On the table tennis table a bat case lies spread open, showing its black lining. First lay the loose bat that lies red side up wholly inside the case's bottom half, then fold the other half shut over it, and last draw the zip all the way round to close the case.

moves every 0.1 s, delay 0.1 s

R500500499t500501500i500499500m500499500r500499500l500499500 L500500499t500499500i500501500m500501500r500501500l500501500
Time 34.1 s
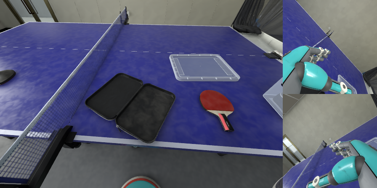C549 R572524300410495544545494589063t510492581i514569582m503570583r492570580l481569568e574571246 L433503303583491555552476418063t510508581i514431582m503430583r492430580l481431568e411553256

R495500503498498499500t500505501i500495501m500495500r500495500l500496502 L504502501501502503500t500488501i500512501m500512500r500512500l500509504
R487501509495496498500t500506501i500494501l500497502 L511505504502506509500t500486501i500513501
R477503515491494497500t500506500i500494500m500495500r500495500 L518508508503511515500i500511500m500512500r500511500l500508503
R469505519487493496500t500502500i500499500m500499500r500496500l500497502 L524511511504514519500t500494500i500502500m500501500
R464508521483493494500t500514501i500494501m500496500 L527513511505516521500t501478496i500510499m500505499r500503500l500503501
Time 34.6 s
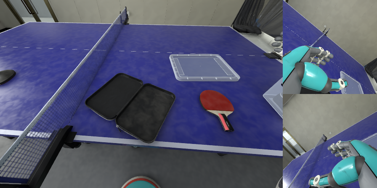C549 R565525305408502538538501592054t510499582i514562583m503564583r492564580l481565569e575569247 L438506306589503546546486412041t510494582i514444583m503443583r492442580l481441572e411553257

R462512521481494492500t500503500i500499500m500499500 L528514510506517522500t500490499i500505500
R464516519480495491500t501515500i500492500m500496500e501484518 L528514509508517521500t501480495i500512498m500509499r500501500
R467519517481497489500t501522496i500487499m500493500 L527515508509517520500t500512501i500496500m500500501
R471522514481500488500t500494499i500503499m500499500 L527516507509518520500i500494500
R475524511482503487500m500502500 L527516505510518519500
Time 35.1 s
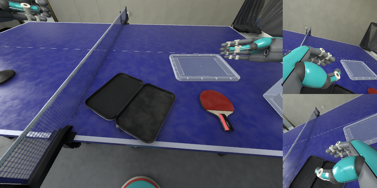C549 R546534315407529525533528590027t511518582i514552583m503559583r492562580l481563571e576561254 L453514311592534520517511402023t510482581i514450582m503448583r492444580l481443572e413552261

R481526508483505486500 L527517504511519518500
R487527506483507486500 L526518504511519518500
R493528504484508486500t500497500i500501500 L526519503512519517500
R498529502486510485500 L525520503513519516500
R504529501488511485500 L524520502514519516500
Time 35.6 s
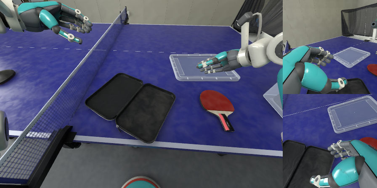C549 R539549319421558521552543574051t510500582i514562582m503562583r492562580l481563571e574556261 L467525313579561499476530408038t510493582i514445583m503446583r492445580l481443572e419552269

R509529499489512485500 L523521501514519515500
R514528497490514485500 L522522501515519514500
R518526496491515485500 L521523501515520514500
R522524495492515485500 L520524500516520513500
R525524493493515485500e505496495 L519525500516520512500
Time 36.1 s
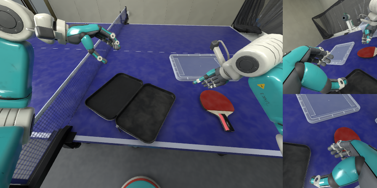C549 R546565319447581525579537550052t510500582i514562582m503562583r492562580l481563571e574556261 L478537315558581493437540433038t510493582i514445583m503446583r492445580l481443572e427555275

R528522491494516484500e509492493 L516526501516519512500
R531520489495516484500e510490492 L514526501517519512500
R533518487496516485500e509493491 L512527501517519511500
R535516485498516485500e509493489 L510529501517520511500
R537515482498516484500e508494489 L507530501518520511500
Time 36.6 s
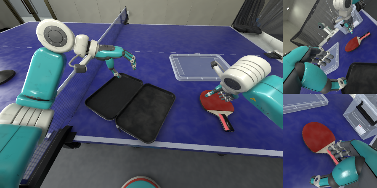C549 R563577314479594527597515521052t510500582i514562582m503562583r492562580l481563571e579553256 L486552316539592502411538473038t510493582i514445583m503446583r492445580l481443572e433559277

R538514480498516484500 L504530502518519511500
R536511479499515485500 L501530503518518511500
R533508480500514487500 L498531504518519511500
R526506483500511489500 L493531504518519511500
R518504487500508492500 L489529505518518512500
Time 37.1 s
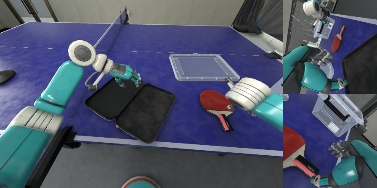C549 R583583305512596527599489494052t510500582i514562582m503562583r492562580l481563571e583551249 L486569319524595522403520516038t510493582i514445583m503446583r492445580l481443572e436562277

R510501491500504495500 L486527506518517512500
L484525506517516511500
L484519505514513509500
L487513504510510507500
L492507502505506504500
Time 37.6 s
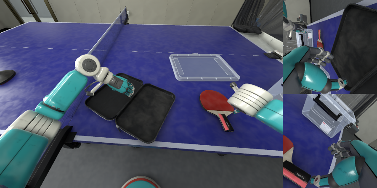C549 R587584302519595526598483489052t510500582i514562582m503562583r492562580l481563571e584550247 L479582323515589544411493545038t510493582i514445583m503446583r492445580l481443572e434564275

L497502500502502502500
L499500499
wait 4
R499499498 L499499498
L499498497
R499499498
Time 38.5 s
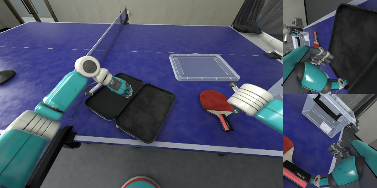C549 R587584302519595526598483489052t510500582i514562582m503562583r492562580l481563571e584550247 L478583324514588546413489547038t510493582i514445583m503446583r492445580l481443572e433564275

hold
hold
R499500499 L499501499
R499505499e499507503 L499506499e503507502
R499514499e499516503 L499514499e503517502
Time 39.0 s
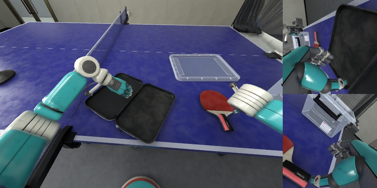C549 R587584302519595526598483489052t510500582i514562582m503562583r492562580l481563571e584550246 L478583323514588546413489547038t510493582i514445583m503446583r492445580l481443572e433564275

R500521499e500522503 L500521499e503523502
R500524499e500523503 L500524499e502524502
R499522499e500523503 L500522498e501524502
R499516498e500522503 L499517498e501522503
R500508498e500515502 L499508498e501514503
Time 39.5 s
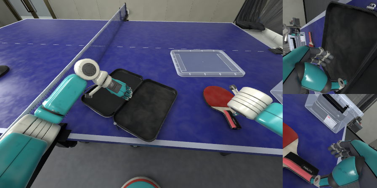C549 R587585300519595526598483489052t510500582i514562582m503562583r492562580l481563571e584549245 L478584321514588546413489547038t510493582i514445583m503446583r492445580l481443572e433564273

hold
R499499499
hold
hold
R502508506500499505500 L499510507
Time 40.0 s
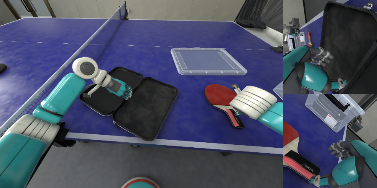C549 R587584299519595526598483489052t510500582i514562582m503562583r492562580l481563571e584550245 L478583321514588546413489547038t510493582i514445583m503446583r492445580l481443572e433565273

R504517513501498509500 L498520514
R505521514501497509500 L498524515
R503521511501497507500 L498523511
R501519506500499504500 L498521505
R500516502 L499518501
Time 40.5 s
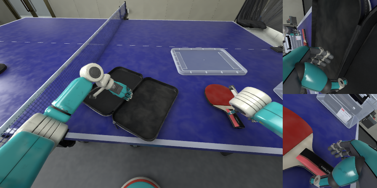C549 R588593305506596527600496492052t510500582i514562582m503562583r492562580l481563571e583553246 L477593327514588546413489548038t510493582i514445583m503446583r492445580l481443572e437567274

R500509500 L499511499
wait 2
R499499499
hold
R499501499
R499503499
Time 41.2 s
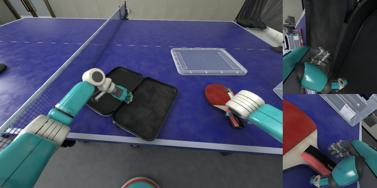C549 R589597306506596527600496492052t510500582i514562582m503562583r492562580l481563571e582555247 L477597327514588546413489547038t510493582i514445583m503446583r492445580l481443572e438568274

R499504499
R499505499
R500505499
R500505498
R499505498
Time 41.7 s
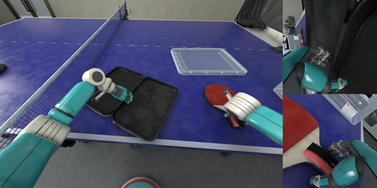C549 R589599306506596527600496492052t510500582i514562582m503562583r492562580l481563571e582556247 L477597327514588546413489547038t510493582i514445583m503446583r492445580l481443572e438568274

R499505499
R499499499
hold
hold
hold
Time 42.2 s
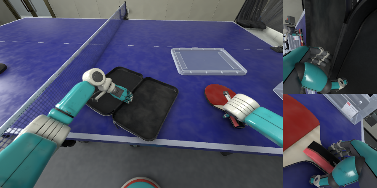C549 R589600306506596527600496492052t510500582i514562582m503562583r492562580l481563571e581556248 L477597328514588546413489547038t510493582i514445583m503446583r492445580l481443572e438568274

hold
hold
R501501500 L501502500
R502502501t500505500i500494500m500495500r500495500l500496501 L503504501t500493500i500506500m500506500r500506500l500505500
R502502501r500495500 Lt500487500i500512500m500512500r500512500l500511500
Rt500505500i500494500m500495500r500494500l500496501 L501501499i500512500m500513500r500512500
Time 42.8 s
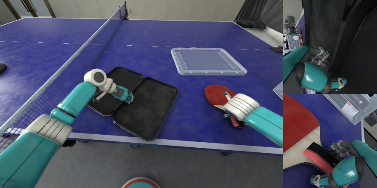C549 R590600307506596527600496492048t510501582i514559583m503561583r492561580l481560571e582556248 L478598328514588546413489547032t510490582i514448583m503448583r492447580l481446573e439568275

Rt499506500i500494500m500495500r500494500l500493501 Lt500489500i500511500m500507500r500511500l500510499
Ri500495500m500495500 Lt500496500i500505500m500505499r500506500l501505500
Rt499506500i500495500m500495500r500494501 Lt500497500i500503500l501505500
Ri500495500m500495500l500496500 Lt500497499i500503499r500506500l500507500
Rt500505500i500495500m500495500r500495500 Lt501488495i500507497m500504498r500501500l500502500
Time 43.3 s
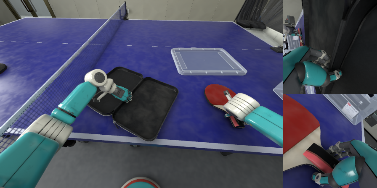C549 R590600307506596527600496492037t510506582i514551583m503555582r492557580l481553573e581556248 L478599328514588546413489547009t510479582i514460583m503460583r492460581l482458572e440568275

Rt500505500i500496500m500495500l500497500 Lt502482492i499510496m500505498r500501500l500501500
Rt500505500i500496500m500495500l500496500 Lt502482492m500505498r501505498l500502500
R499502499501500501500t500501500i500501500r500495500 Lt502479489i499512495m500506497r501506497
Rm500496500r500495501l501496500
Rm500496500l501500500 Lt502479490m501507498r500505498l500503500
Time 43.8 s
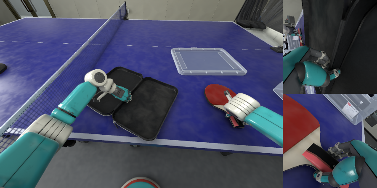C549 R590600307506596527600496492031t510508582i514548583m503549582r492554580l481548573e582556248 L478599328514588546413489548004t510476581i513462582m502461582r492462580l481463572e440568275

Rm500496500 Lt502482491i500511496m501506498r500503499
Rt500501500m500496500r499495500 Lt502483493i501510497m501505499
Rt500503500i500499500m500501500r499492500l500501500 Lt501487495i501507498m500504499
Rt501520496i500491498m500496499r499489500 Lt501490497i501505498m500503499r500502499
Rt503535487i499482494m500492497 Lt500493498i500503499m500502499
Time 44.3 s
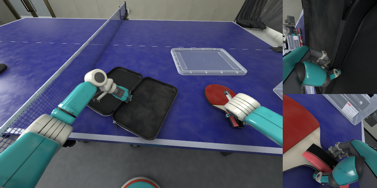C549 R590600307506596527600496492030t510508582i514548583m503547582r492553580l482549573e581556248 L478599328514588546413489547005t510477582i514462583m503462583r492462580l481465572e440568275

Rt505542478i499477491m500487495l500499500 Lt500495498i500502499m500501499
Rt505538479i499476490r500490500 Lt500497499i500501500r500501500
Rt504527484i500479491m500492497r500485499l500495500 Lt500498499m500500499
Rt503522488m500494499r500484498l500494500 Lt500495499m500501500
Rt502512494i498484493m500495499r500484498l500494499 Lt500492498i500503499
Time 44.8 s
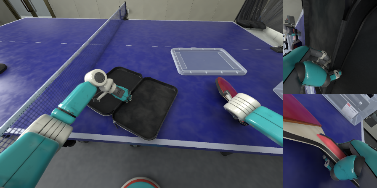C549 R590600307506596527600496492000t510535574i514537580m503534578r492545581l482548572e581556248 L478599328514588546413489547007t510479582i514462583m503461582r491462581l481465572e440568275

Rt503514493i499482492m501494499r500491499l500492499 Lt501489496i499504498m500502499r501502499
R499502499t503515491i499480490m501494498r499497501l500492498 Lt500491497m500502499
Ri499479489r499500502l501493499 Lt500494498i500502499
Rt503518489i498479488m499494497r499499502l501494499 Lt500494498i500503499r500501500
R499495498500501502500i498479487 L503499500t500491497i500504499
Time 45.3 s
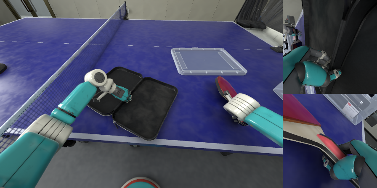C549 R590601307506596527600496492000t511533577i514535581m505531579r492532578l483539571e581556248 L478599328514588546413489547006t510478582i514462582m502461582r492462580l481465572e439568275

R498483498501503503500i498478486r500499501 L508499503500498500500t500489496m500503499
R496470497502507506500r502494497l500496499 L513499503500497500500i500505498r500502499
R493464495503513509500t501516492i498480488m499496498r502493496 L516499498501495500500
R491466494505518511500t501510495i499484491m499497499r500498499l500499500 L519499491501494499500t501491497i500504499
R490475494506520512500t501514492i498480488m499496498r499502501l501498500 L521499485500493500500
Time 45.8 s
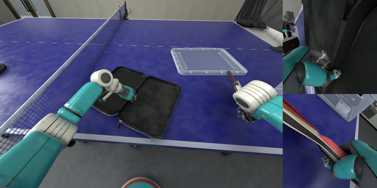C549 R587589306499596529597507479000t511533577i514535581m504530579r493527577l482535570e583552247 L484599329511588547410489543006t510477582i514462582m502462582r492462580l481465572e442569275

R489483495506521512500t502518489i498478486m499495497 L523499481500492500500
R488487496505522512500t503519488i499477485r500499500 L524499481500491500500t500492498
R488489496505523511500i498478485m500494497e497498508 L523499481500491499500t500494498i500503499m501502499r500501500
R487490496504523511500e498494508 L523499481500492499500t500495498i500502499
R486490497503523510500i498477484r500498499e497493510 L521499482500492500500t500496499m500501500
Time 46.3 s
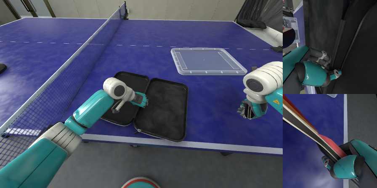C549 R582581304493592540577530444000t511533577i514534581m503528579r492528578l483534571e582551250 L496598320505588548405489529006t510478582i514462583m503462582r492462580l481465572e444574272

R485490498503523509500e496493512 L519499484500493500500t499497499i500501500
R484490499502524508500e496493511 L512499489500495500500t500498500i500501500
R483490499501524508500t503520487i498476484r501498499l500498500e495493513 L505499494t500499500m501500500r500499500
R483490500500524508500e494493513 Lt500502500i500498500m500498500r500497500l500498500
R483490501499524508500e493492514 Lt500504500i500496500m500496500r500495500l500496500
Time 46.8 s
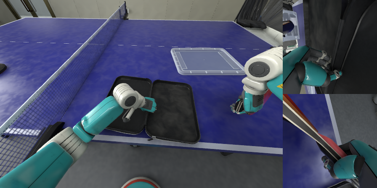C549 R574576304496589545541543419000t510533577i514534581m503527579r493527578l482534571e581546254 L503598314500588548403489520008t511479582i514461583m503462583r492462581l481465572e448577270

R483490502499524507500i498475482l502497499e493491513 L499493499t500508500i500491500m500492500r500490500l500487500
R483490502499524507500e493492513 L499480499t500506500m500493500l500488500
R483490502499524508500e494490511 L494467499500500499500m500495500
R483490503499524509500e494490510 L484458500498501498500t499501500m500497500l501495499
R483489504498524509500e493490511 L473455501497501498500
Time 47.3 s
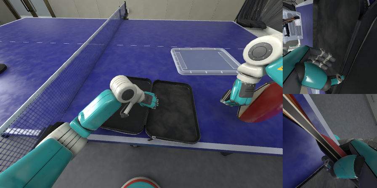C549 R566571306502590543495543410000t510534577i514534581m503525577r493526577l482533571e578542260 L502589314501588548403490520023t511486582i514452583m503453583r491452581l481452572e447575272

R483490505498524509500e494490508 L464457502496501497500
R484490506499523509500e494489509 L459460502495502496500
R484490506499523510500 L458461502495502496500
R484491507498523511500 L458462503495502497500
R484493508498522511500 L458462503495501497500
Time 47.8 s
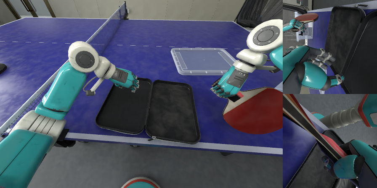C549 R557567309503592539450535421000t510534577i514534581m503525577r493526577l482533571e576537263 L483567316508591540403497524024t510486582i514452583m503452583r491452581l482450572e437565276

R484495508497522512500i498475481r500499499 L458462502495501496500
R484496508497521513500 L458462502495502496500e481467502
R484496509497521514500 L460463502495502497500e479461500
R484498510497520514500 L462465502495501497500e483461498
R484500510497520515500 L468470501496501497500e491468499
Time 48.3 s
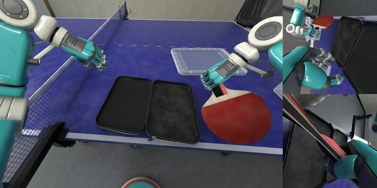C549 R549564315495594534417515447000t510534577i514534581m503525577r493526576l482533571e575538265 L461547317514594531404506527024t510486582i514452583m503452583r491452581l482450572e427549276

R484500510498521515500 L476478500498501498500e495475499
R485501509498521514500 L486486499499501499500e499484500
R486502508499521513500 L494494499499500499500
R486503508501522512500
R486504508501523512500
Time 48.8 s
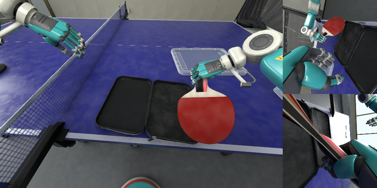C549 R541566321484592536402490482000t510534577i514533581m503524577r493526576l482533571e575542264 L452539318518594528404510527024t510486582i514452583m503452583r491452581l482450572e423538275

R487504508502522511500t505519488r500498499l501497499
R488505507502522510500
R489504506502519509500
R491503504501515507500t505519487r500501499
R494501502501509505500
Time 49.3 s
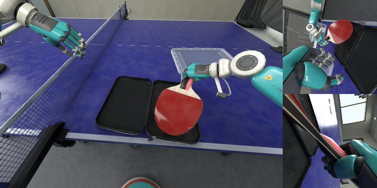C549 R534568326483587546406472519000t510534577i514533581m503524577r494525576l482532570e578546260 L452539318518594528404510527024t510486582i514452583m503452583r491452581l482450572e423538275

R498500500500504502500
Rt505519488r499506503
hold
hold
hold
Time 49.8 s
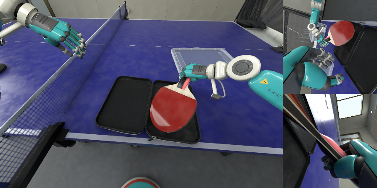C549 R534569326483587547408469524000t510534577i514533581m503525577r493530577l482532570e578546259 L452539318518594528404510527024t510486582i514452583m503452583r491452581l482450572e423538275

R501507501497499500500
R502516504495498500500
R503520505495497500500
R504520504495497499500
R503519503495498499500
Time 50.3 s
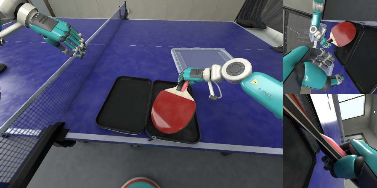C549 R535576328482589541407471523000t510534577i514533581m503525577r492531578l482532570e576549261 L452539318518594527404510527024t510486582i514452583m503452583r491452581l482450572e423538275

R502518502496499499500
R503518502
R503516503
R503515504t505519487i498475480r500499500l501497499
R503515505
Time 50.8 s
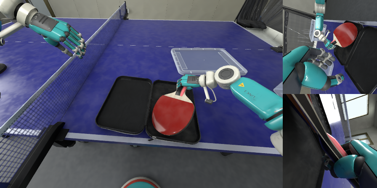C549 R536585331483591537407473523000t510534577i514533581m503525577r492531578l482531570e572553264 L452539318518594528404510527024t510486582i514452583m503452583r491452581l482450572e423538275

R504515505
R504516505
R503516505
R503516504
R503516504
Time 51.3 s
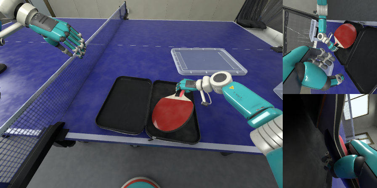C549 R538594334482591536407473523000t510534577i514532580m503524577r492530578l482531570e567556268 L452539318518594528404510527024t510486582i514452583m503452583r491452581l482450572e423538275

R503515503t504515491i498481488r500499500l501498499
R503509501t501505498i499493497m500499500r500499500l500499500
R502503498t500499500i500501500m500501500r500501500l499501500
R502499497t500497500i501502499m500504500r500504500l500501499
R503498497t500496500i502501499m500506501r500506500l499503500
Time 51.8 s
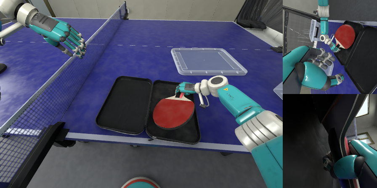C549 R540599336482591536407473523000t510532578i513537582m503524577r492530578l481533571e561558271 L452539318518594528404510527024t510486582i514452583m503452583r491452581l482450572e423538275

R503498498t499487503i501508500m500513503r500513502l499513501
R502498497t498482504i500511501m500517505l500514500
R502497497t498469503i500524501m500522505r499521502l504521500
Rt499471500m499520503l502516500
R502497497t501475498i500508501r499512500
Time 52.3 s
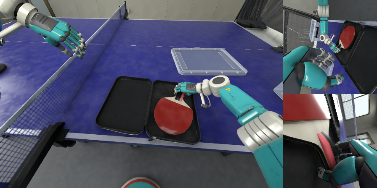C549 R541599336483591537406473523030t509511582i514555583m503546582r492549580l482553572e562558270 L452539318518594528404510527024t510486582i514452583m503452583r491452581l482450572e423538275

R502498497t502481497i500498500m499508500r500505500
R502499497l499500500
R502499497t503496499m500502500
R502498496t503501500l500499500
R502495496t503505501
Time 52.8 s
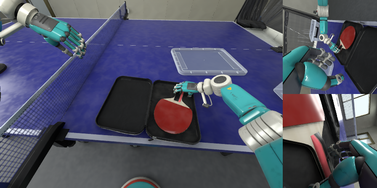C549 R542598336483591537406474523057t509490579i514557583m502557582r492557581l482559572e563558270 L452539318518594527404510527024t510486582i514452583m503452583r491452581l482450572e423538275

R501487497t502508501
R500478497t500511502
R500474497t499510502
R501474497
R500479498
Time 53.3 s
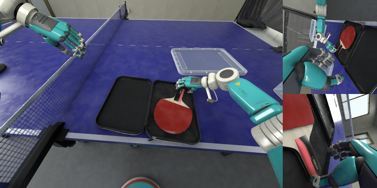C549 R543589335483591537406474523045t511502582i514557583m502557582r492557581l482558572e567555269 L452539318518594528404510527024t510486582i514452583m503452583r491452581l482450572e423538275

R500484498
R500490498
hold
hold
hold
R487500494500499500500t499505500i500495500m500495500r500495500l500495500
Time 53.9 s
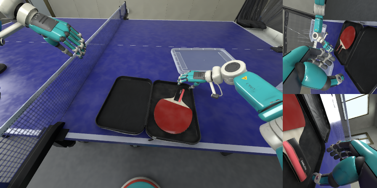C549 R543584335483591537406473523043t510504582i514557583m502557582r492557581l482558572e569552268 L452539318518594528404510527024t510486582i514452583m503452583r491452581l482450572e423538275

R474500491501499499500
R463500488501499498500
R455499485501498498500t500506500i500497500
R450499484501498498500t501518497i499491499m500496500
R448500484501498498500t501506499i500496500m500498500
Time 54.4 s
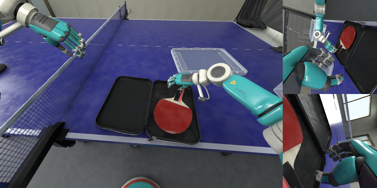C549 R529584331484591537405475521033t510510582i514552583m502552582r492553581l482553572e570552267 L452539318518594528404510527024t510486582i514452583m503452583r491452581l482450572e423538275

R447500484501498498500t500496500i500502500m500500501
R447500484501498498500m500502500
R448500484501498498500
R448500483500498498500
R448500483500499498500
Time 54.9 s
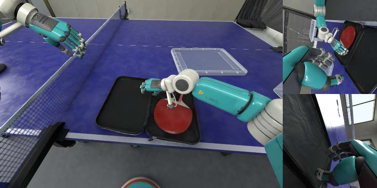C549 R501584324487591539404479516030t510511582i514551582m502552583r492553581l482553572e562550273 L452539318518594528404510527024t510486582i514452583m503452583r491452581l482450572e423538275

R449500484501499498500e463511513
R449500484501498498500e459516509
R450501485501498498500e457514506 L501499498
R456502487
R463504491501499499500
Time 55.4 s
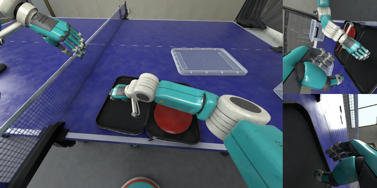C549 R473585316489591539402483513031t510510582i514552582m502552582r492553581l482553572e543555279 L452539318518594528404510527024t510486582i514452583m503452583r491452581l482450572e424538275

R470507495
R475510498
R479511501
R483510502
R490506500
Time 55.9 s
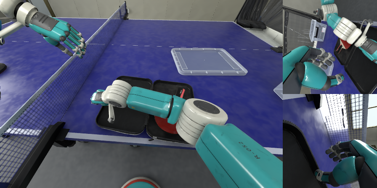C549 R457589314490591540402484512032t510510582i514552582m502552582r492553581l482553572e527558278 L453539318518594528404510527024t510486582i514452583m503452583r491452581l482450572e424538275

hold
hold
hold
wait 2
R503499498
hold
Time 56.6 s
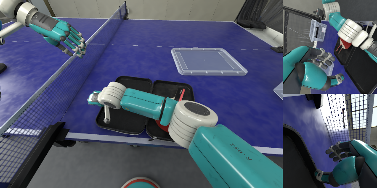C549 R454591315490591540402484512032t510510582i514552582m502552582r492553581l482553572e524558278 L453539318518594528404510527024t510486582i514452583m503452583r491452581l482450572e424538275

hold
hold
R502507498t500502500i500499500r500496500l500496500
R502515499t501508499i500496500m500498500
R501517499t500503500i500499500m500499500
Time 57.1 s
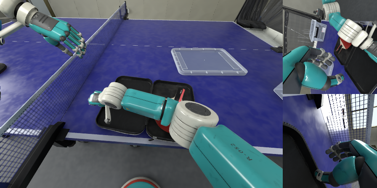C549 R455592315490591540402484512031t510511582i514552582m502552582r492552581l482553572e524559277 L453539318518594528404510527024t510486582i514452583m503452583r491452581l482450572e424538275

R501514498t500508499i500496500m500498500
R501508497t500500501i500499500m500500501
Rt500506499i500496500m500498500
Rt500497500i500500501m500497500
Rt500503500i500496500m500495500r500494500l500495500
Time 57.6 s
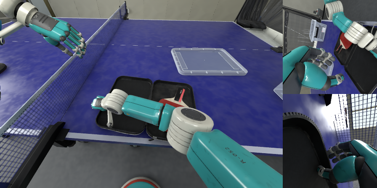C549 R455598315490591540402484512022t510517582i514547583m502550583r492549581l482549572e523561276 L453539318518594528404510527024t510486582i514452583m503452583r491452581l482450572e424538275

Ri500495500m500495500
Ri500493500m500495500r500494500l500495500
Rt500503500i500495500m500495500r500494500l500495500
Rt500503500i500494500m500495500r500494500l500495500
Rt500503500i500494500m500495500r500494500l500495500
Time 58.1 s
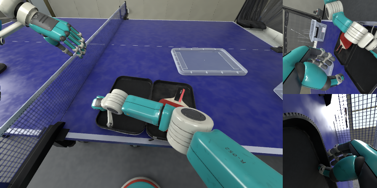C549 R455598315490591540402484512012t510520582i514541583m503543583r492542581l482543572e523561276 L453539318518594528404510527024t510486582i514452583m503452583r491452581l482450572e424538275

Rt500503500i500494500m500495500r500494500l500495500
Rt500503500i500494499m500495500r500494499l500495500
Rt500504500m500495500r500497499l500495500
R502500498t500502500i500497499l500496500
Rt500506498i499495498m500499499r501498499l500495500
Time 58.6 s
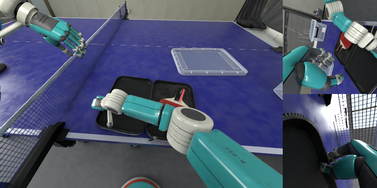C549 R455598315490591540402484512002t510523582i514535583m502536583r491535581l482536572e523561276 L453539318518594528404510527024t510486582i514452583m503452583r491452581l482450572e424538275

Rt501512495i499492497m500498498r501497499
Rt502515493i499489495m501497497
Rr500496498
Ri498488495m500496498l501499500
Rt501515494
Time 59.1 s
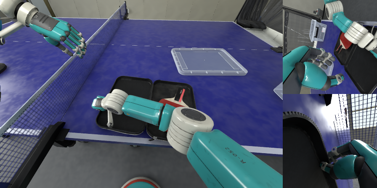C549 R455598315490591540402484512000t511525581i517534583m503535582r492535581l482531572e523561276 L453539318518594528404510527024t510486582i514452583m503452583r491452581l482450572e424538276

hold
hold
R501498498500500500500
R501495498500500502500 Lt500499500i499501500m500501500r500501500l500501500
R502487498501500505500e506496503
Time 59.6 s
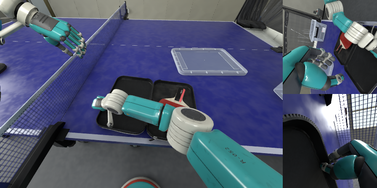C549 R455598315490591539402484512000t509524582i511533583m502535582r491535580l483530572e523561276 L453539318518594528404510527024t510486582i514452583m503452583r491452581l482450572e424538276

R503478498502500510500t503516493i502490496m501498499r501498499e513496504
R505469497503500514500e519500503
R508462496503500518500e522508499
R513458495504500520500e522516493
R517458495504500521500e520520488
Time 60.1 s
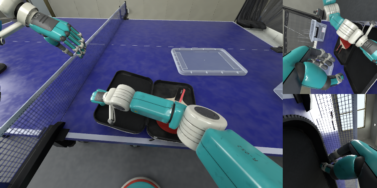C549 R456586315472586542407464511000t509524582i511533583m503535582r492534580l483530572e531562277 L453539318518594528404510527022t510485582i513453583m503453583r492453581l482451572e424538275

R521460494504500521500e518520486
R525462494504500521500i502488495r500499500e521515488
R529464495505500520500e523511489
R533467496505501520500e521512486
R536471497504501521500e521512483
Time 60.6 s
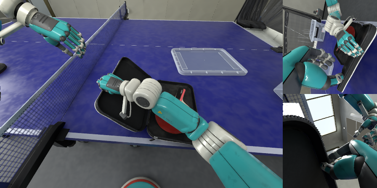C549 R467564313443566548427432507000t510525582i511534583m503535582r492534580l483530572e543571270 L453539318518594528404510527022t510485582i513453583m503453583r492453581l482451572e424538276

R539474497504502521500e527506485
R541478496505502521500e534498486
R543482495505501521500i501488495m500498500r500498499e528502482
R543486495504502520500e508517473
R543491495504502520500
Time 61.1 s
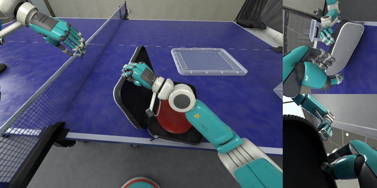C549 R487551312424536554458409502000t510525582i512534583m503535582r492534580l483530572e557575261 L453539318518594528404510527022t510485582i513453583m503453583r492453581l482451572e424538276

R543495494505501520500t500516493i499490496
R542500494505501519500
R541504494505502518500
R538507494504502517500t498514494i497490496m500498498
R534510493504501516500
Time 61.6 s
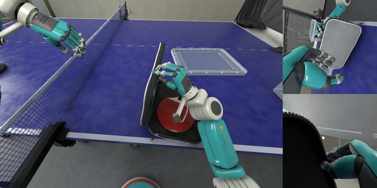C549 R509548310419504559492400495000t512526581i516536584m503535583r491533580l483530572e550587246 L453539319518594528404510527022t510485582i513453583m503453583r492453581l482451572e424538276

R527510493501501510500t499507497i499494498m500498499e498503489
R519508495496503500500t501500500i502498500m500499501r500499500e513499489
R515507496492504493500t501497500i503500500m500501500r500502500l499502500
R515508495490505490500t500495500i501502500m500503499r500504500l499504500
R516510495490505490500t500490500i500507499m500508499r500512501l499509500
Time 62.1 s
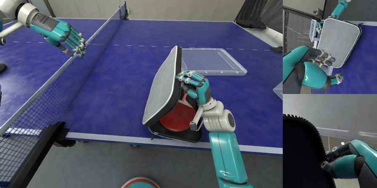C549 R522551307422497563501400497003t512526581i515540585m502538584r491535581l483530572e552588238 L452539319518594528404510527022t510485582i513453583m503453583r492453581l482451572e424538276

R517512495490505490500t499479501i500522496m501519498r500518500l500522501
R518514495490505489500t499473501i499528495m501525499r500523500l499529499
R520515495490506489500t498481500i498524495m500519499r501517500
R521518494490506490500i498507499m500510500r501513499l500512497
R520520494490506490500i499497501l501506498
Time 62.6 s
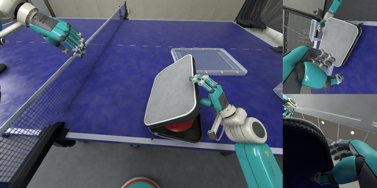C549 R532558304431523568483403516056t511499583i515569581m503563582r491559581l481559572e565582229 L452539318518594527404510527022t510485582i513453583m503453583r492453581l482451572e424538276

R519522496490506490500t500499500i500494503 L501501498t500494500i500506500m500505500r500506500l500506500
R517524497491505490500 L503503499
R514526497491505489500m500499500 L505504499499501500500i500506500m500505500r500506500
R511527498490506489500i500499500 L506505499499501499500t500495500i500506500m500505500r500506500l500504500
R509527499490506490500 L507507498498501499500t500495500i500506500m500505500r500506500l500504500
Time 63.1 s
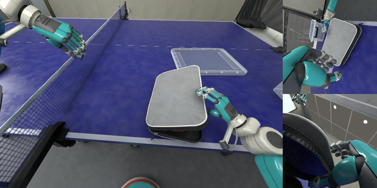C549 R542571303445547569468412535059t510497582i514565583m503565583r492565580l482564570e571577222 L453540319518595527405510528012t510480582i513458583m503458583r491458581l482456572e424538276

R506527500491506490500 L508508498498501499500t500495500i500506500m500505500r500506500l500504500
R503525502490505490500 L509509498497501498500t500494500i500506499m500505500r500506500l500504500
R500522503490505489500 L509510497497501498500t500494500m500505500l500504500
R500516502492505491500 L510510497497501498500t500494499i500504499m500501499l500505500
R501508501 L511511496496501498500t502482492i499511496m500505498
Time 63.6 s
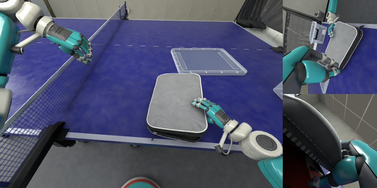C549 R545586304463568563457427553058t510496582i514565583m503565583r492565580l482564570e577570222 L458544318521595522405514529000t510473583i514466583m503465583r491467581l482462572e424542277

R502502500 L511512496496501498500t505470479i498519490m500508495
R502500499 L510513496496501498500t504476485i498516492m500507497
R503500498t500502500m499499500 L510513495495501497500t502493497i498504498m501503499
R503500497 L511512494495501497500t502508505i500498501m501498502
R503500497 L511512494495501497500t501507504
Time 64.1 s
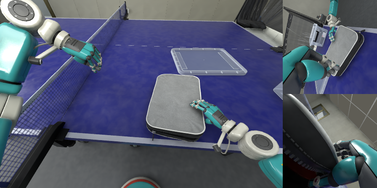C549 R546588304467572561455431557058t510497582i514565583m503565583r492565580l482564570e578569222 L464551316525596514407520529000t508459576i513472581m502470581r491468581l482466572e425546276

R503500498e497504500 L511512493495501498500t501506504i501500500m500499501
R503501498t500499500e497504500 L510513493495501498500t500506504i501501499
R503501498e498503501 L509512493495501497500t500507503i500500498m500499500
R503501498t500497500e498502501 L509512493495500497500t499509503i500499499m500499501
R503501498e498502501 L509511493495500498500i500499498
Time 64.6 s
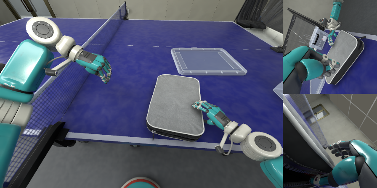C549 R548589304467572561455431557055t510500582i514565583m502565582r492565580l482564570e577570221 L469558313530595505408527529000t509462580i516468583m503469582r491468581l482466572e426551276

R503502498t499494499 L508510493495500498500t499506502i501500499m500500501
R503502498 L507509493495500498500t499505502
R505500498t498491498 L507508493496500498500
R507497498t497489498 L506507494496500499500m500499500
R507489496t498494499 L505506495496500499500
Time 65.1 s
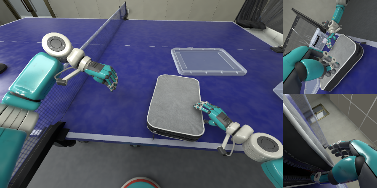C549 R550589303467572561455431557055t511500583i514565583m502565582r492565580l482564570e577570221 L474564310534594496409533526000t510463580i516469580m503470582r491468581l482466572e427556275

R504478494t500501500 L504505495497500499500
R500471492 L503504495498500499500
R496470492 L502503496498500499500
R494477494 L502502497
R496488496
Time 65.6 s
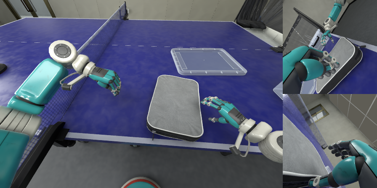C549 R551578301467572561455431557058t510497582i514565583m502565582r492565580l482564570e582562218 L476566308535593491410536524000t510463580i516469580m503470582r491468581l482466572e427558274

hold
hold
R499499499
hold
hold
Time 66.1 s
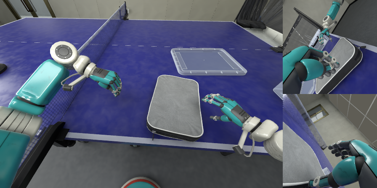C549 R550576300467572561455431557058t510497582i514565583m502565582r492565580l482564570e583559218 L476567308535593491410537524000t510463580i516469580m503470582r491468581l482466572e427558274

Rt500499500i500501500m501501500r500496500
Rt500498500i501503500m501503500r500480497l501489503
Rt500496499i502504499m502504500r501466483l503470497
Rm501504500r502467467l504462481
Rm501503500r500480470l503473468
Ri500501500r501495480l500491474
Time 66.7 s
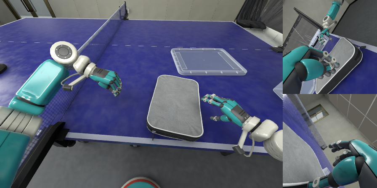C549 R550576300467572561455431557063t510494581i516568582m504568583r493532564l485534568e583559218 L476567308535593491410537524000t510463580i516469580m503470582r491468581l482466572e427558274

Rt500499500l500500487
Rl500502496
Rr500500499l501501497
Lt498505501
Rl500500499
hold
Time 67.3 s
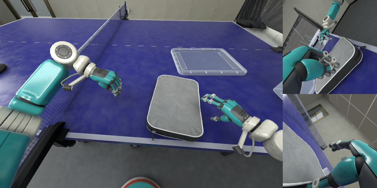C549 R550576300467572561455431557063t510492581i516570582m504570583r494527544l486526540e583559218 L476567308535593491410537524000t510463580i516469580m503470582r491468581l482466572e427558274

Lt498503501i500501500
R497500496500498498500t500514501i500487501m500489500 L500501498
R491501493500493493500t500516501i500486501m500488500 L502502498t498503502
R486502490500489490500i500488500m500488500 L504503498
R483502489500487489500t500511500i500491500m500488500 L505504498
R482502488500486488500t500512500i500489500m500488500 L505504498t498507502i500498501
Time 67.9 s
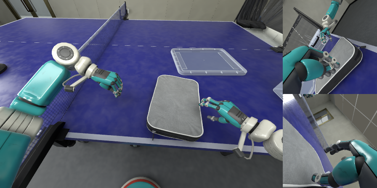C549 R547576298467574558445435552042t510506582i516556583m504559583r494527544l486526540e584557219 L477568308535593491410537524000t510463580i516470580m503470582r491468581l482466572e428558274

R482502488500486487500t500507500i500490500m500489500 L506505498t498508503m500499501
R482503489501486487500t500505500m500495500e506485513 L507506498500500499500
R480503489501486488500t500502499i500497499e506483516 L508506497t498506502
R479503489500487489500t501509498i500495499m500497499r500500499l500500499e505481520 L508506497t498507502i500499500
R481503489500488489500t500501500i500499500m500499500 L508506498
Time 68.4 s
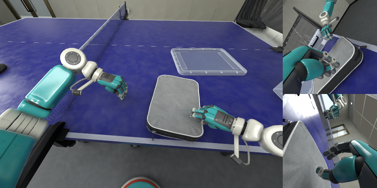C549 R537579293471581551420450534019t510516582i516545583m504546583r494527544l486526540e587549225 L481571307536593490410537524000t510464581i516468581m503470582r491468581l482466572e429560274

R483503489500488489500t501506499i500497500m500496499 L508506498500501500500
R481504488500487489500t500497501i500502500m500500501 L508506497
R478505489500487488500i500502500 L508507497t498506501
R476506490500487487500m500501500r500500501l500500501 L507506498
R475506491500487487500 L507505498t498504501i501500500m500499500
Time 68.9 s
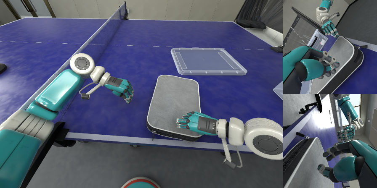C549 R527581287477586545406468514015t510519582i516543582m504544583r494527543l486526539e587551232 L486574307536593490411537524000t510464581i516468581m503470582r491468581l482466572e431562274

R475506491500486488500 L506505498t498501501i500502500
R475507491500486488500 L505504498
R474508491500487488500 L504503498
R475510492500488489500 L504503498t497507502i500499500m500498501
R479513495500492492500 L503503498t497508502i500498500
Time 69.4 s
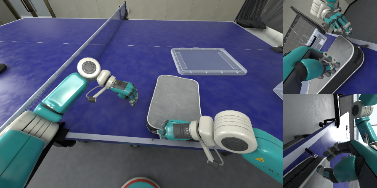C549 R514585283487590541401490490017t510517582i516544583m504544582r494527544l486526540e578566243 L489577306536593490411537525000t510463580i517469581m503470582r491468581l482466572e433564274

R485514498 L503502498
R492509499500499499500 Lt498505502i500499500
Lt498503501i500501500m500499501
hold
hold
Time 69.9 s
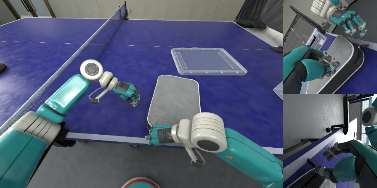C549 R508590282490591540402497482017t510517582i516544583m504544582r494527544l486526540e572572248 L490578306536593490411537525000t510464581i517468581m503470582r491468581l482466572e434564274

Lt497504501
Lt498505501
R499500500
hold
Lt498501501i499502499m500499500
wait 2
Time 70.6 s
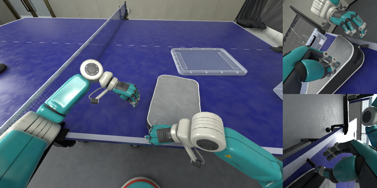C549 R507590282490591540402497483017t510517582i516544583m504544582r494527544l486526540e571572248 L490578306536593490411537525000t510465581i517469581m503470582r491468581l482466572e434564274

R499503500500505498500 Lt498505501i499499500m500498501
R497507500501510497500 Lt498506502
R496510500501512496500 Lt498505501
R496511500500512495500 Lt498503501i500501499
R497511501500509496500 Lm500499501
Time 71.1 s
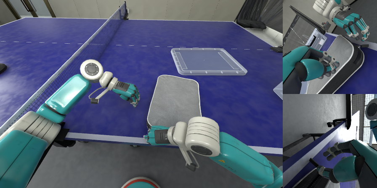C549 R507593283498591541400501494017t510517582i516544583m504544582r494527544l486526540e569575247 L490578306536593490411537525000t510465581i516467581m503470582r491468581l482466572e434564274

R499511502500505498500
R501510503 Li500501500
R501510503500501500500 Lm500499500
Lt497504501
R500502500
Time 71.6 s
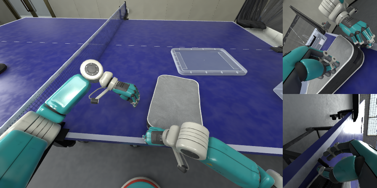C549 R506599285506591541400505503017t510517582i516544583m504544582r494527544l486526540e566578246 L490578306536593490411537525000t510465581i517468581m503470582r491468581l482466572e434564274

hold
Rt500505500i500496500m500496500
hold
Rt500505500i500495500m500496500 Lt498503501
Rt500505500i500495500m500496500
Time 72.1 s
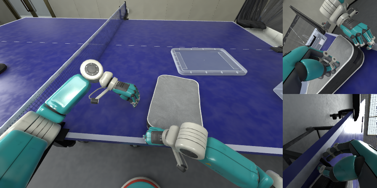C549 R506600285506591540400505503011t510521582i516542583m504541582r494527544l486526540e566578246 L490578306536593490411537525000t510465581i517468581m503470581r491468581l482466572e434564274

Rt500505500i500495500m500496500
Rt500505500i500495500m500495500 Lt497505501i499500500
Rt500504500i500495500m500495500 Lm500498501
Rt500500499i500500499m500495500 Lt498504501
Rt501510496i499495498m500498498r500500499l501500499 Lt498503501m500499501
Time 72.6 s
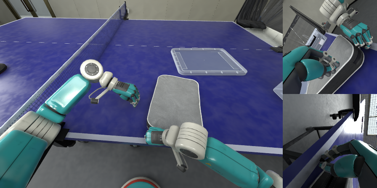C549 R506600285506591541400505503001t510525583i516536584m504535583r494527544l486526540e566578246 L490578306536593490411537525000t510465581i516468581m503470581r491468581l482466572e434564274

Rt502519491i498492496m499495496r500500498l501500498
Rt503525487i497489495m499492494
Ri497489495r500500498l500500498
Rt502522488i497488494r500500498 Lt497504501i500501500
Rl500500498
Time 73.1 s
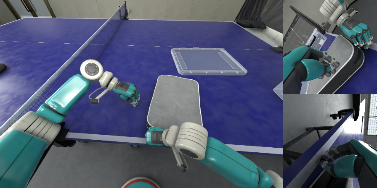C549 R506600285506591540400505503000t511527582i516536583m503534582r494526542l486526538e566578246 L490578306536593490411537525000t510465581i516468581m503470582r491468581l482466572e434564274

Rr500500498
Li500500499
Rt502520490i502485493r500500498l500500498
hold
Rt500519490 Lt497503501i500501500
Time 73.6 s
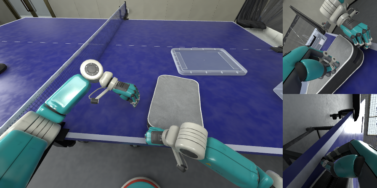C549 R506600285506591540400505503000t511529581i511537583m502534581r494526539l486526536e566578246 L490578306536593490411537525000t510465581i517468581m503470582r491468581l482466572e434564274

Lt497502501
Lt497503501i500501500
Lt497505501i500499500m500498501
Rt499520489i499486493r500501499l500501500 Lt497506501
hold
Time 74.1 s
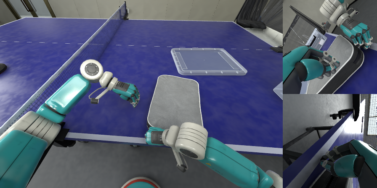C549 R506600285506591540400505503000t511528582i514537583m502534582r494526538l486526534e566578246 L490578306536593490411537525000t510465581i517468581m503470582r491468581l482466572e434564274

Lt497503501i499501500m500499500
Lt497500500i499502499
Lm500499500
Rt499521489i498488494r500501499l500501499 Lt497503501i500501500m500499501
Lt497503501i500501500
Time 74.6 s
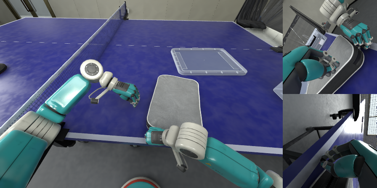C549 R506600285506591540400505503000t509527582i515536583m502534582r494527538l486527534e566578246 L490578306536593490411537525000t510465581i517468581m503470582r491468581l482466572e434564274

hold
Rt501522488i497491496 Lt497504501i499500500
Ri497493497m501491495 Lt497505501m500498501
hold
Lt497503501
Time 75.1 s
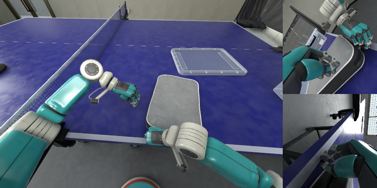C549 R506600285506591541400505503000t508526582i517533582m503535582r494528537l486528533e566578246 L490578306536593490411537525000t510465581i517467581m503470582r491468581l482466572e434564274

hold
Rt503522488i496492496
Lt497504501
Lt497505501
Ri499490496
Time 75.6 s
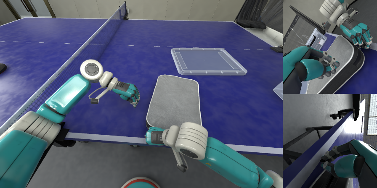C549 R506600285506591540400505503000t508527582i514535582m504535582r494528537l486528533e566578246 L490578306536593490411537525000t510465581i516467582m503470582r491468581l482466572e434564274

Lt497504501i500501500
R500499499t503521489i501488495 Lt497503501
hold
hold
Lt497505501i500500499
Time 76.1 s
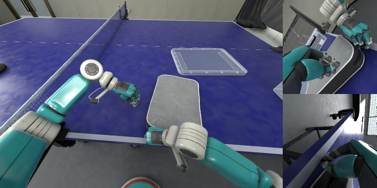C549 R506600285506591540400505503000t508527582i513535583m504535582r494528537l486528533e566578246 L490578306536593490411537525000t510466581i517467582m503470582r491468581l482466572e434564274

hold
Lt497504501
Lt497502501i500501500m500499501
Lm500499500
R500498498498504499500 L501500498
R499496497495509499500e495501507 L503502498t497504501i499500500
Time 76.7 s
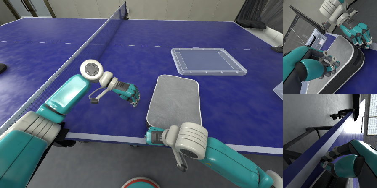C549 R506600285506591540400505504000t508527582i514535583m504535582r494528537l486528533e566578246 L490578306536593490411537525000t510466581i517468581m503470582r491468581l482466572e434564274

R497494496492514499500 L504502498t497503501
R495492494490518498500 L504502498
R490491489489519499500e475512506 L505503498500501500500
R485491484488516501500e471514503 L505503497t497504501m500498501
R482492479488511502500e468516497 L505503497
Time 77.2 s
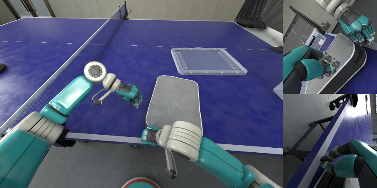C549 R503596281516597521405509530000t508527582i514535583m504535582r494528537l486528533e559581249 L493580306536593490411537525000t510466581i517467582m503470581r491468581l482466572e435565274

R481494476489505502500i499490495m499490494e466516492 L506503497
R481496474490499502500e470513490 L507504497
R482498474491495502500e476509492 L507504497
R484498475492491502500e482505495 L507505497m500499501
R486498477492487502500t505523488m497490493e488502500 L507504497t497503501
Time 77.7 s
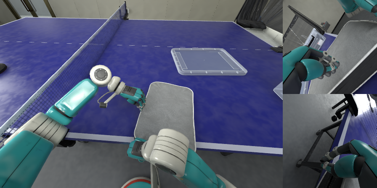C549 R494594268513599501406512531000t507527582i513533582m506535582r494528537l486528533e544588245 L496582305536593490411537525000t510466581i517467582m503470582r491468581l482466572e437566274

R491497484494482501500e498496510 L507504498
R498497492496478501500e508491520 L506504498i500501500
R502498497496475501500e509490521 L506503498t497505501i501500500m500498501
R503498499497475500500 L505502497
R503497499498478500500 L505502497t497504501
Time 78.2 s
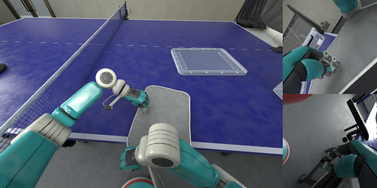C549 R491594263512599496401512492000t508526582i513534582m505535582r494528537l486528533e543586250 L499584304536593490411537525000t510466581i517467582m503470582r491468581l482466572e439568275

R502498499498482500500e503493514 L504502497t497503501i499501500m500499501
R502498500499487500500 L504502498
R502498500499490500500e504493511 L503501498
R501498499500492500500 L503501498t497505501i500500499m500498501
R501499499500492500500e504493509 L502501498
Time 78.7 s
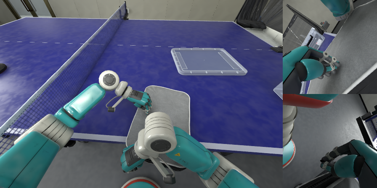C549 R492593263513599497407511465000t508526582i513534582m505535582r494528537l486528533e545583256 L501585304536593490411537525000t510466581i517467582m503470582r491468581l482466572e440568274

R501499499500492500500 L501504499t497504501
R502499500499493500500t506523488e503493509 L501507499t497502501i499501500
R501499499499496500500 L501508498t497501500m500499500
R501499499500498500500 L501509499
L500508499m500499501
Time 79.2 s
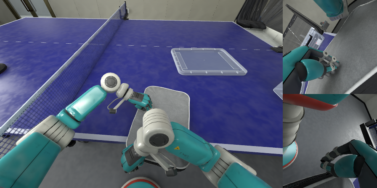C549 R493593263514599497411511455000t508526582i513534582m505535582r494528537l486528533e546580260 L502587304536593490411538525000t510465581i517467582m503470581r491468581l482466572e441569274

Lt499490495i498508496m500502500
Lt502476484i497516492m500507498
Lt504470473i495519489m501509496
Lt504476478i495518490
Lt503490492i499515492m500505498
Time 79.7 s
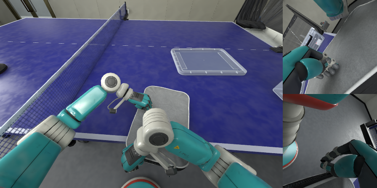C549 R493593264514599497411511455000t508526582i513534582m505535582r494528537l486528533e546580261 L502588304537592490411538525000t509451573i514470581m503472579r491468581l482466572e441569275

Lt506487487i498519487m501507497
R502499499501501500500 Li498520487
R508499498503502501500 Lt507485486
R519499495503502501500t507524487m498489494 Lt506488489i498517489m500504498
R533499490501499500500 Lt504496496i499512494m500501500
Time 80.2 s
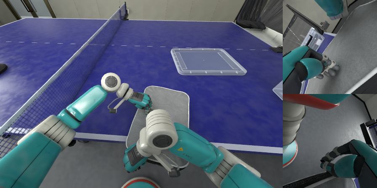C549 R495593263513599499411511457000t508527582i513534582m505535582r494528537l486528533e548580260 L502588304537592490411538525000t508449572i514471581m503474579r491468581l482466572e441569275

R543499487499495498500e542487485 Lt501520509i501496502m499494504
R548498486497491495500m498488492e546478487 Lt500520508
R544498488496487495500e538478489 Lt500515506i501498501m499496503
R534498491497483496500e525483493 Lt500514504i501498500
R524498495499480497500m499489494e515484501 Lt499511504i501499500
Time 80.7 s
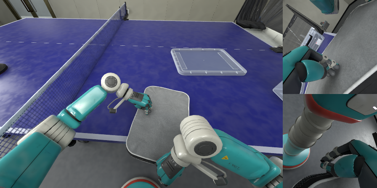C549 R517593257518598498419514443000t508527582i513534582m504535582r494528537l486528533e568573252 L501588304536593490411538525000t509456573i514470582m503474578r491468581l482466572e441569275

R516498498500478498500e509486507 Lt499511505
R512499500500478499500e505487509 Li502498501
R511499501500477499500e505486511 Lt498510507i502498501
R511499502501477499500e504485511
R511499503501477500500e503485511 Li501499500
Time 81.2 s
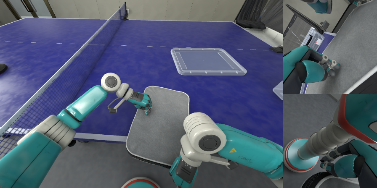C549 R525593257520598506449516416000t508527582i513534582m504535582r494528537l486528533e573566255 L501588304536593490411538525000t509457573i516470582m503475578r491468581l482466572e441569275

R510499504501477500500e502484511
R510499505500477499500e501484512
R509499506501477499500e501485511 Lt497509505i501500500
R509499507501477500500i501492496m499488492e500485510
R508499507501477500500e499484510
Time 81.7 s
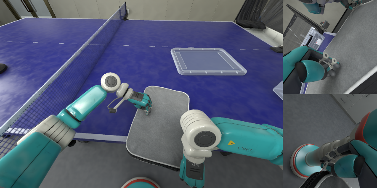C549 R531593260516598515489517402000t508527582i513533582m504536583r494528537l486528533e574558261 L501588304537593490411538525000t510458575i517469582m503475578r491468581l482466572e441569275

R507499508501477500500i500494497e498484510
R506499509501477500500i499500500m499487492e496486510
R506499509500477500500e498488508
R505499510501477500500t508523487i499497499m499486491e496486509
R504499511501477500500t508521488i499493498e495485509
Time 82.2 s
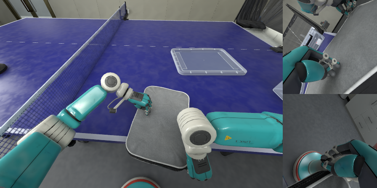C549 R534593265508597521531517406000t508528582i516535582m504537583r494528537l486528533e573550265 L501588304536593490411538525000t509459576i517469582m503475578r491468581l482466572e441569275

R504499515501479500500e495485508
R506499524501484500500e497485506
R509499533501489500500i498495498e498488504
R511499541502494500500e498492503
R513499546502497500500e496495504
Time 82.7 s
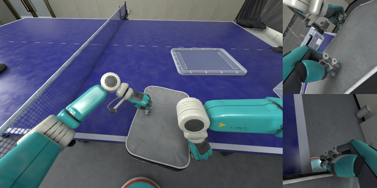C549 R538593278502597524557518420000t509528582i516535583m504537582r494528537l486528533e571543269 L501587304536593490411538525000t509459576i517469582m503475578r491468581l482466572e441569275

R514499548e494496506
R514499548502499500500i499493497e490496509 Li499500500
R513498548503499500500
R514498548
R514498548502499500500i498496498m500486492
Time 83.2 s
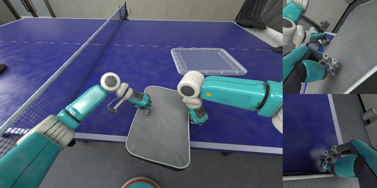C549 R546593304501596527559521422000t509528582i517534583m504537582r494528537l486528533e567540273 L501587304536593490411538525000t509459576i516469582m503474578r491468581l482466572e441569275

R513498544502497499500
R511498537502492499500
R507499528501486499500t508522488i498493497m500487492
R503499519501481498500 Lt497508504
R499498513501478498500
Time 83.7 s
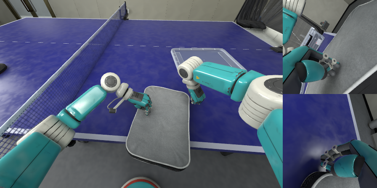C549 R551593324498596528571521433000t510528582i516535583m503536582r494528537l486528533e555542279 L501587304536593490411538525000t509459576i516469582m503474578r491468581l482466572e441569275

R498498511500477498500
R497499511500477498500 Lt497508504
R495499510501477498500
R494498510501477499500 Lt497508504i501500500
R493499509500477499500 Lt497509504
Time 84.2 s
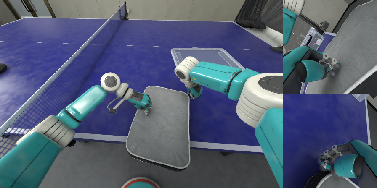C549 R549593331490596527593518469000t510528582i516535583m504537582r494528537l486528533e553541280 L501587304536593490411538525000t509460577i516469582m503474578r491468581l482466572e441569275

R492499508500477500500t506521488m499486491 Li500499500m498495504
R492498507500477500500
R491499506500477500500
R491499506499477500500 Lt498506502i500501500m499495503
R491498505499477500500 Lt498505502
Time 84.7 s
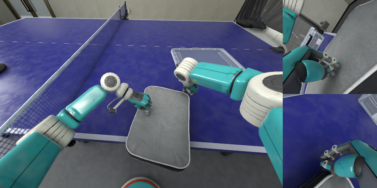C549 R545593335481596520598517510000t510528582i516535582m505537582r494528537l486528533e554540279 L501587304536593490411538525000t509461578i517468582m503474579r491468581l482466572e441569274

R490498504499477500500
R489498503499478500500 Lt498506503
R489498503499478500500
R484498503500478502500t507521488m499485490
R476498505500481505500 Li499500500
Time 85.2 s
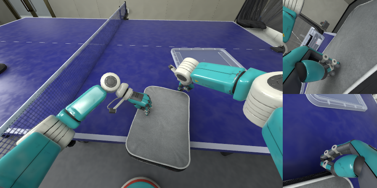C549 R539592338475596509585518549000t510528582i516535582m504537582r494528537l486528533e555540279 L501587304536593490411538525000t509462578i517469582m503474578r491468581l482466572e440569274

R466498508501484508500 Lt498506502
R458498510503487511500m500486491
R454498511506489512500
R455498510509492511500m500487493 Lt497505503
R461498508510494509500
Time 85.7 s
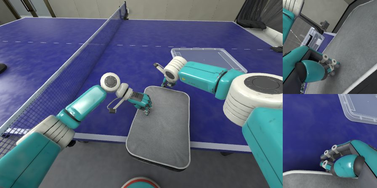C549 R519592343457590507566526571000t510527582i516535582m503536582r494528537l486528533e548542281 L501588304536593490411538525000t509462578i516469582m503473579r491468581l482466572e441569274

R470498506508496507500
R481499503505498505500 Lt497507502
R492499500503499502500 Lm499496503
Li501500500
Li501499500
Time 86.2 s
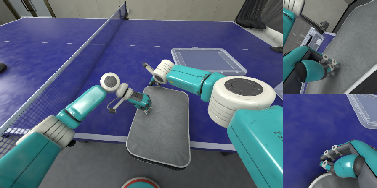C549 R507592346449585513559523577000t510527582i516535582m504536582r494528537l486528533e542545282 L501587304536593490411538525000t509463578i516469582m503474578r491468581l482466572e441569274

hold
hold
Lm498495503
R500499498499500500500t505518491i498495498m499490494 Lt497504502i500500501m498496503
R501500499t502507497i499498499m500496498
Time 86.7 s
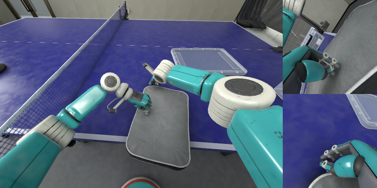C549 R507592346449585513559523577000t510527582i516535582m504536582r494528537l486528533e542545282 L501587304536593490411538525000t509463578i516469582m503474579r491468581l482466572e441569274

Rt500499500i500501500m500501500 Lt497506503i500499501m498495503
R502499499t500498500i501503500m499503500
R502499499t501496500i501505500m499505500 L501506497t498507503i501498501
R502500499t501495499i500506500m499506500r500499502l500500501 L502497496t497514504i501493502m498489505r500493501l498494502
R502498499t500496500m500504501r500499504l500498503 L504487493501501500500t497530505i502480504m497477506r499482502l497482502e498494504
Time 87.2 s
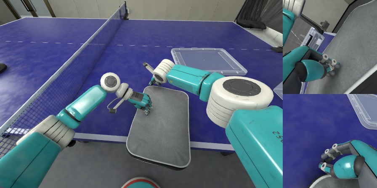C549 R508592347449585513559524577005t510523582i516538582m504539582r494528537l486528533e541545282 L501587304536593490411538525000t509463579i516469582m503473579r491468581l482466572e441569274

R502487498l501498503 L512484481504504500500t496541502i502470501m498465504r499472501l499474499
R502475496t499494500i500505500m500505500l500499503 L521489467507508501500t497536499i500474499r500476499l501477497
R509468492501499498500t500491500i500509500m500509500r500500503l500500503 L527495459509510502500t500519497i499481498m501484498r501485498
R518467486503498495500r500500501l500500501 L529499456510511502500t502507499i498489498m502491498r501491498l502493497
R530471479504497492500r500500502l500500502 L530500455510511501500t502502500i498494499l501496498
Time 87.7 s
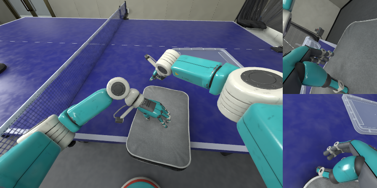C549 R510582345451586513559522578023t510514582i516548582m504548582r494527542l486526538e545540282 L511583290533594496414532539055t506504582i517438584m501438583r491438581l480437571e441569274

R539476474505495490500 L530500455510511501500t502501500i498497499m501497500
R544479472506494488500 L529500455510511501500
R544480471506494488500 L529501455510510502500t501500500l500498499
R543480471506495488500 L528501455510511502500i499500500
R542480471505495488500 L527502457509511501500t501500500
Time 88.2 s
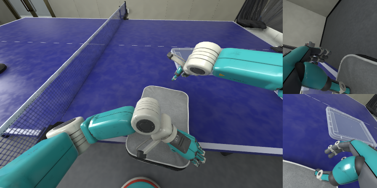C549 R532570333467592519554502584030t510511582i516551582m504551582r494527543l486526539e567530272 L526583267531595507423521561061t508505582i515434583m502434583r491434580l482435570e452572275

R539480473505495488500 L522510464507509501500
R536482475505495489500 L516520473506506501500t501499500
R528486480504496492500 L509529484503503500500
R520490486503497494500 L502534494
R510494493 L491526509
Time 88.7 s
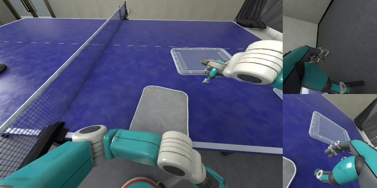C549 R551561321482595525546485588030t510511582i516551582m504551582r494527543l486526539e581528254 L535593253531594513431513571060t509504582i514434583m502434583r491434580l482435569e464576272

R502498497 L483513520
L478504527
L477501529t500502500
L477499529
L478499527t500504499
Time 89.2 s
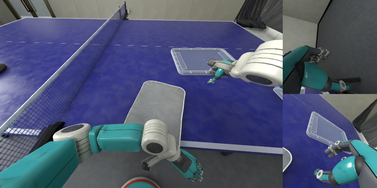C549 R553560320484595526545484588030t510511582i516551582m504551582r494527543l486526539e583529252 L526599265531594513431513571058t510502583i514434583m502434583r491434580l482435569e454575273

L482499522
L486500517t499504499
L491500509t499504499
hold
Lt499503499
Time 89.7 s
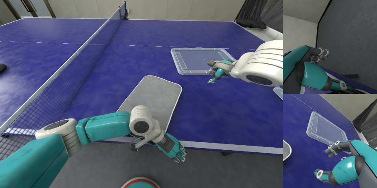C549 R553560320484595526545484588030t510511582i516551582m504551582r494527543l486526539e583529251 L519598274531594513431513571060t510504582i514434583m502434583r491434580l482435569e446572274

hold
hold
L499499499t499500500
Lt500499500
Lt500498501
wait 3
L502488495500499500500t500497500i500503500m500505500r500504500l500503501
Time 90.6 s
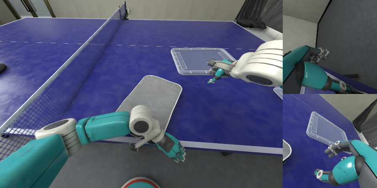C549 R553560320483595526545484588030t510511582i516551582m504551582r494527543l486526539e583529251 L519598274531594513431513571060t510504582i514434583m502434583r491434580l482435569e446572274

L504474492500498500500t500497500
L497463496500496500500t500497500i500503500r500504500
L486458503500494500500t500499500i500500499m501500500
R498499499 L475459511500493500500t500488501i500505501m500503500
L468462518501493499500t500498500i500501500m500501500
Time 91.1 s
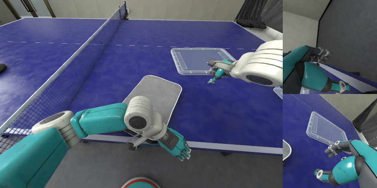C549 R553560320483595526545484588030t510511582i516551582m504551582r494527543l486526539e583529251 L518584274530594514427513567053t510501582i514438583m502439583r491438580l482440571e445567278

L464463521500493499500t501486500i500507501m500505500
L464464521500493500500t500504499i500499499m500499500
L466467519500493500500t501491499i500504500m500503500
L470470517500493500500t500508499i500497499m500497500
L476476514500495500500m500498500
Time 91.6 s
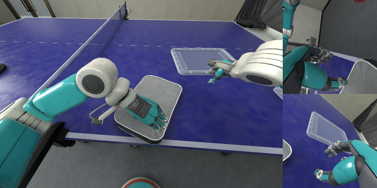C549 R553560320483595526545484588030t510511582i516551582m504551582r494527543l486526539e583529251 L500565284528594518419513557042t510493583i514442583m503441583r491438580l482439571e431556277

L483483510500497500500
L491491504
hold
hold
hold
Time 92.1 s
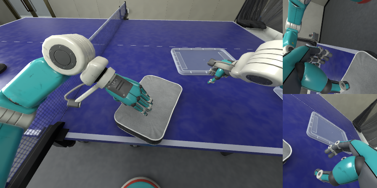C549 R553560320484595526545484588030t510511582i516551582m504551582r494527543l486526539e583529251 L493558289527594520416513552050t510499582i514439583m502439583r491438580l482439571e427551276

hold
hold
hold
hold
hold
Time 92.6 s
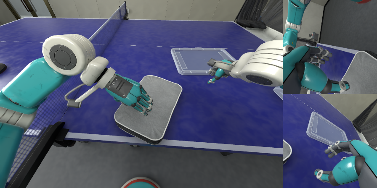C549 R553560320484595526545484588030t510511582i516551582m504551582r494527543l486526539e583529251 L493558289527594520416513553050t510499582i514439583m502439583r491438580l482439571e427551276

hold
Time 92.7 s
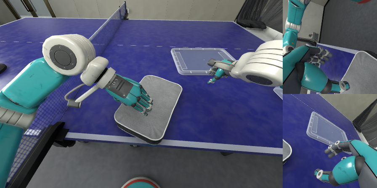C549 R553560320484595526545484588030t510511582i516551582m504551582r494527543l486526539e583529251 L493558289527594520416513553050t510499582i514439583m502439583r491438580l482439571e427551276

L499499499
done
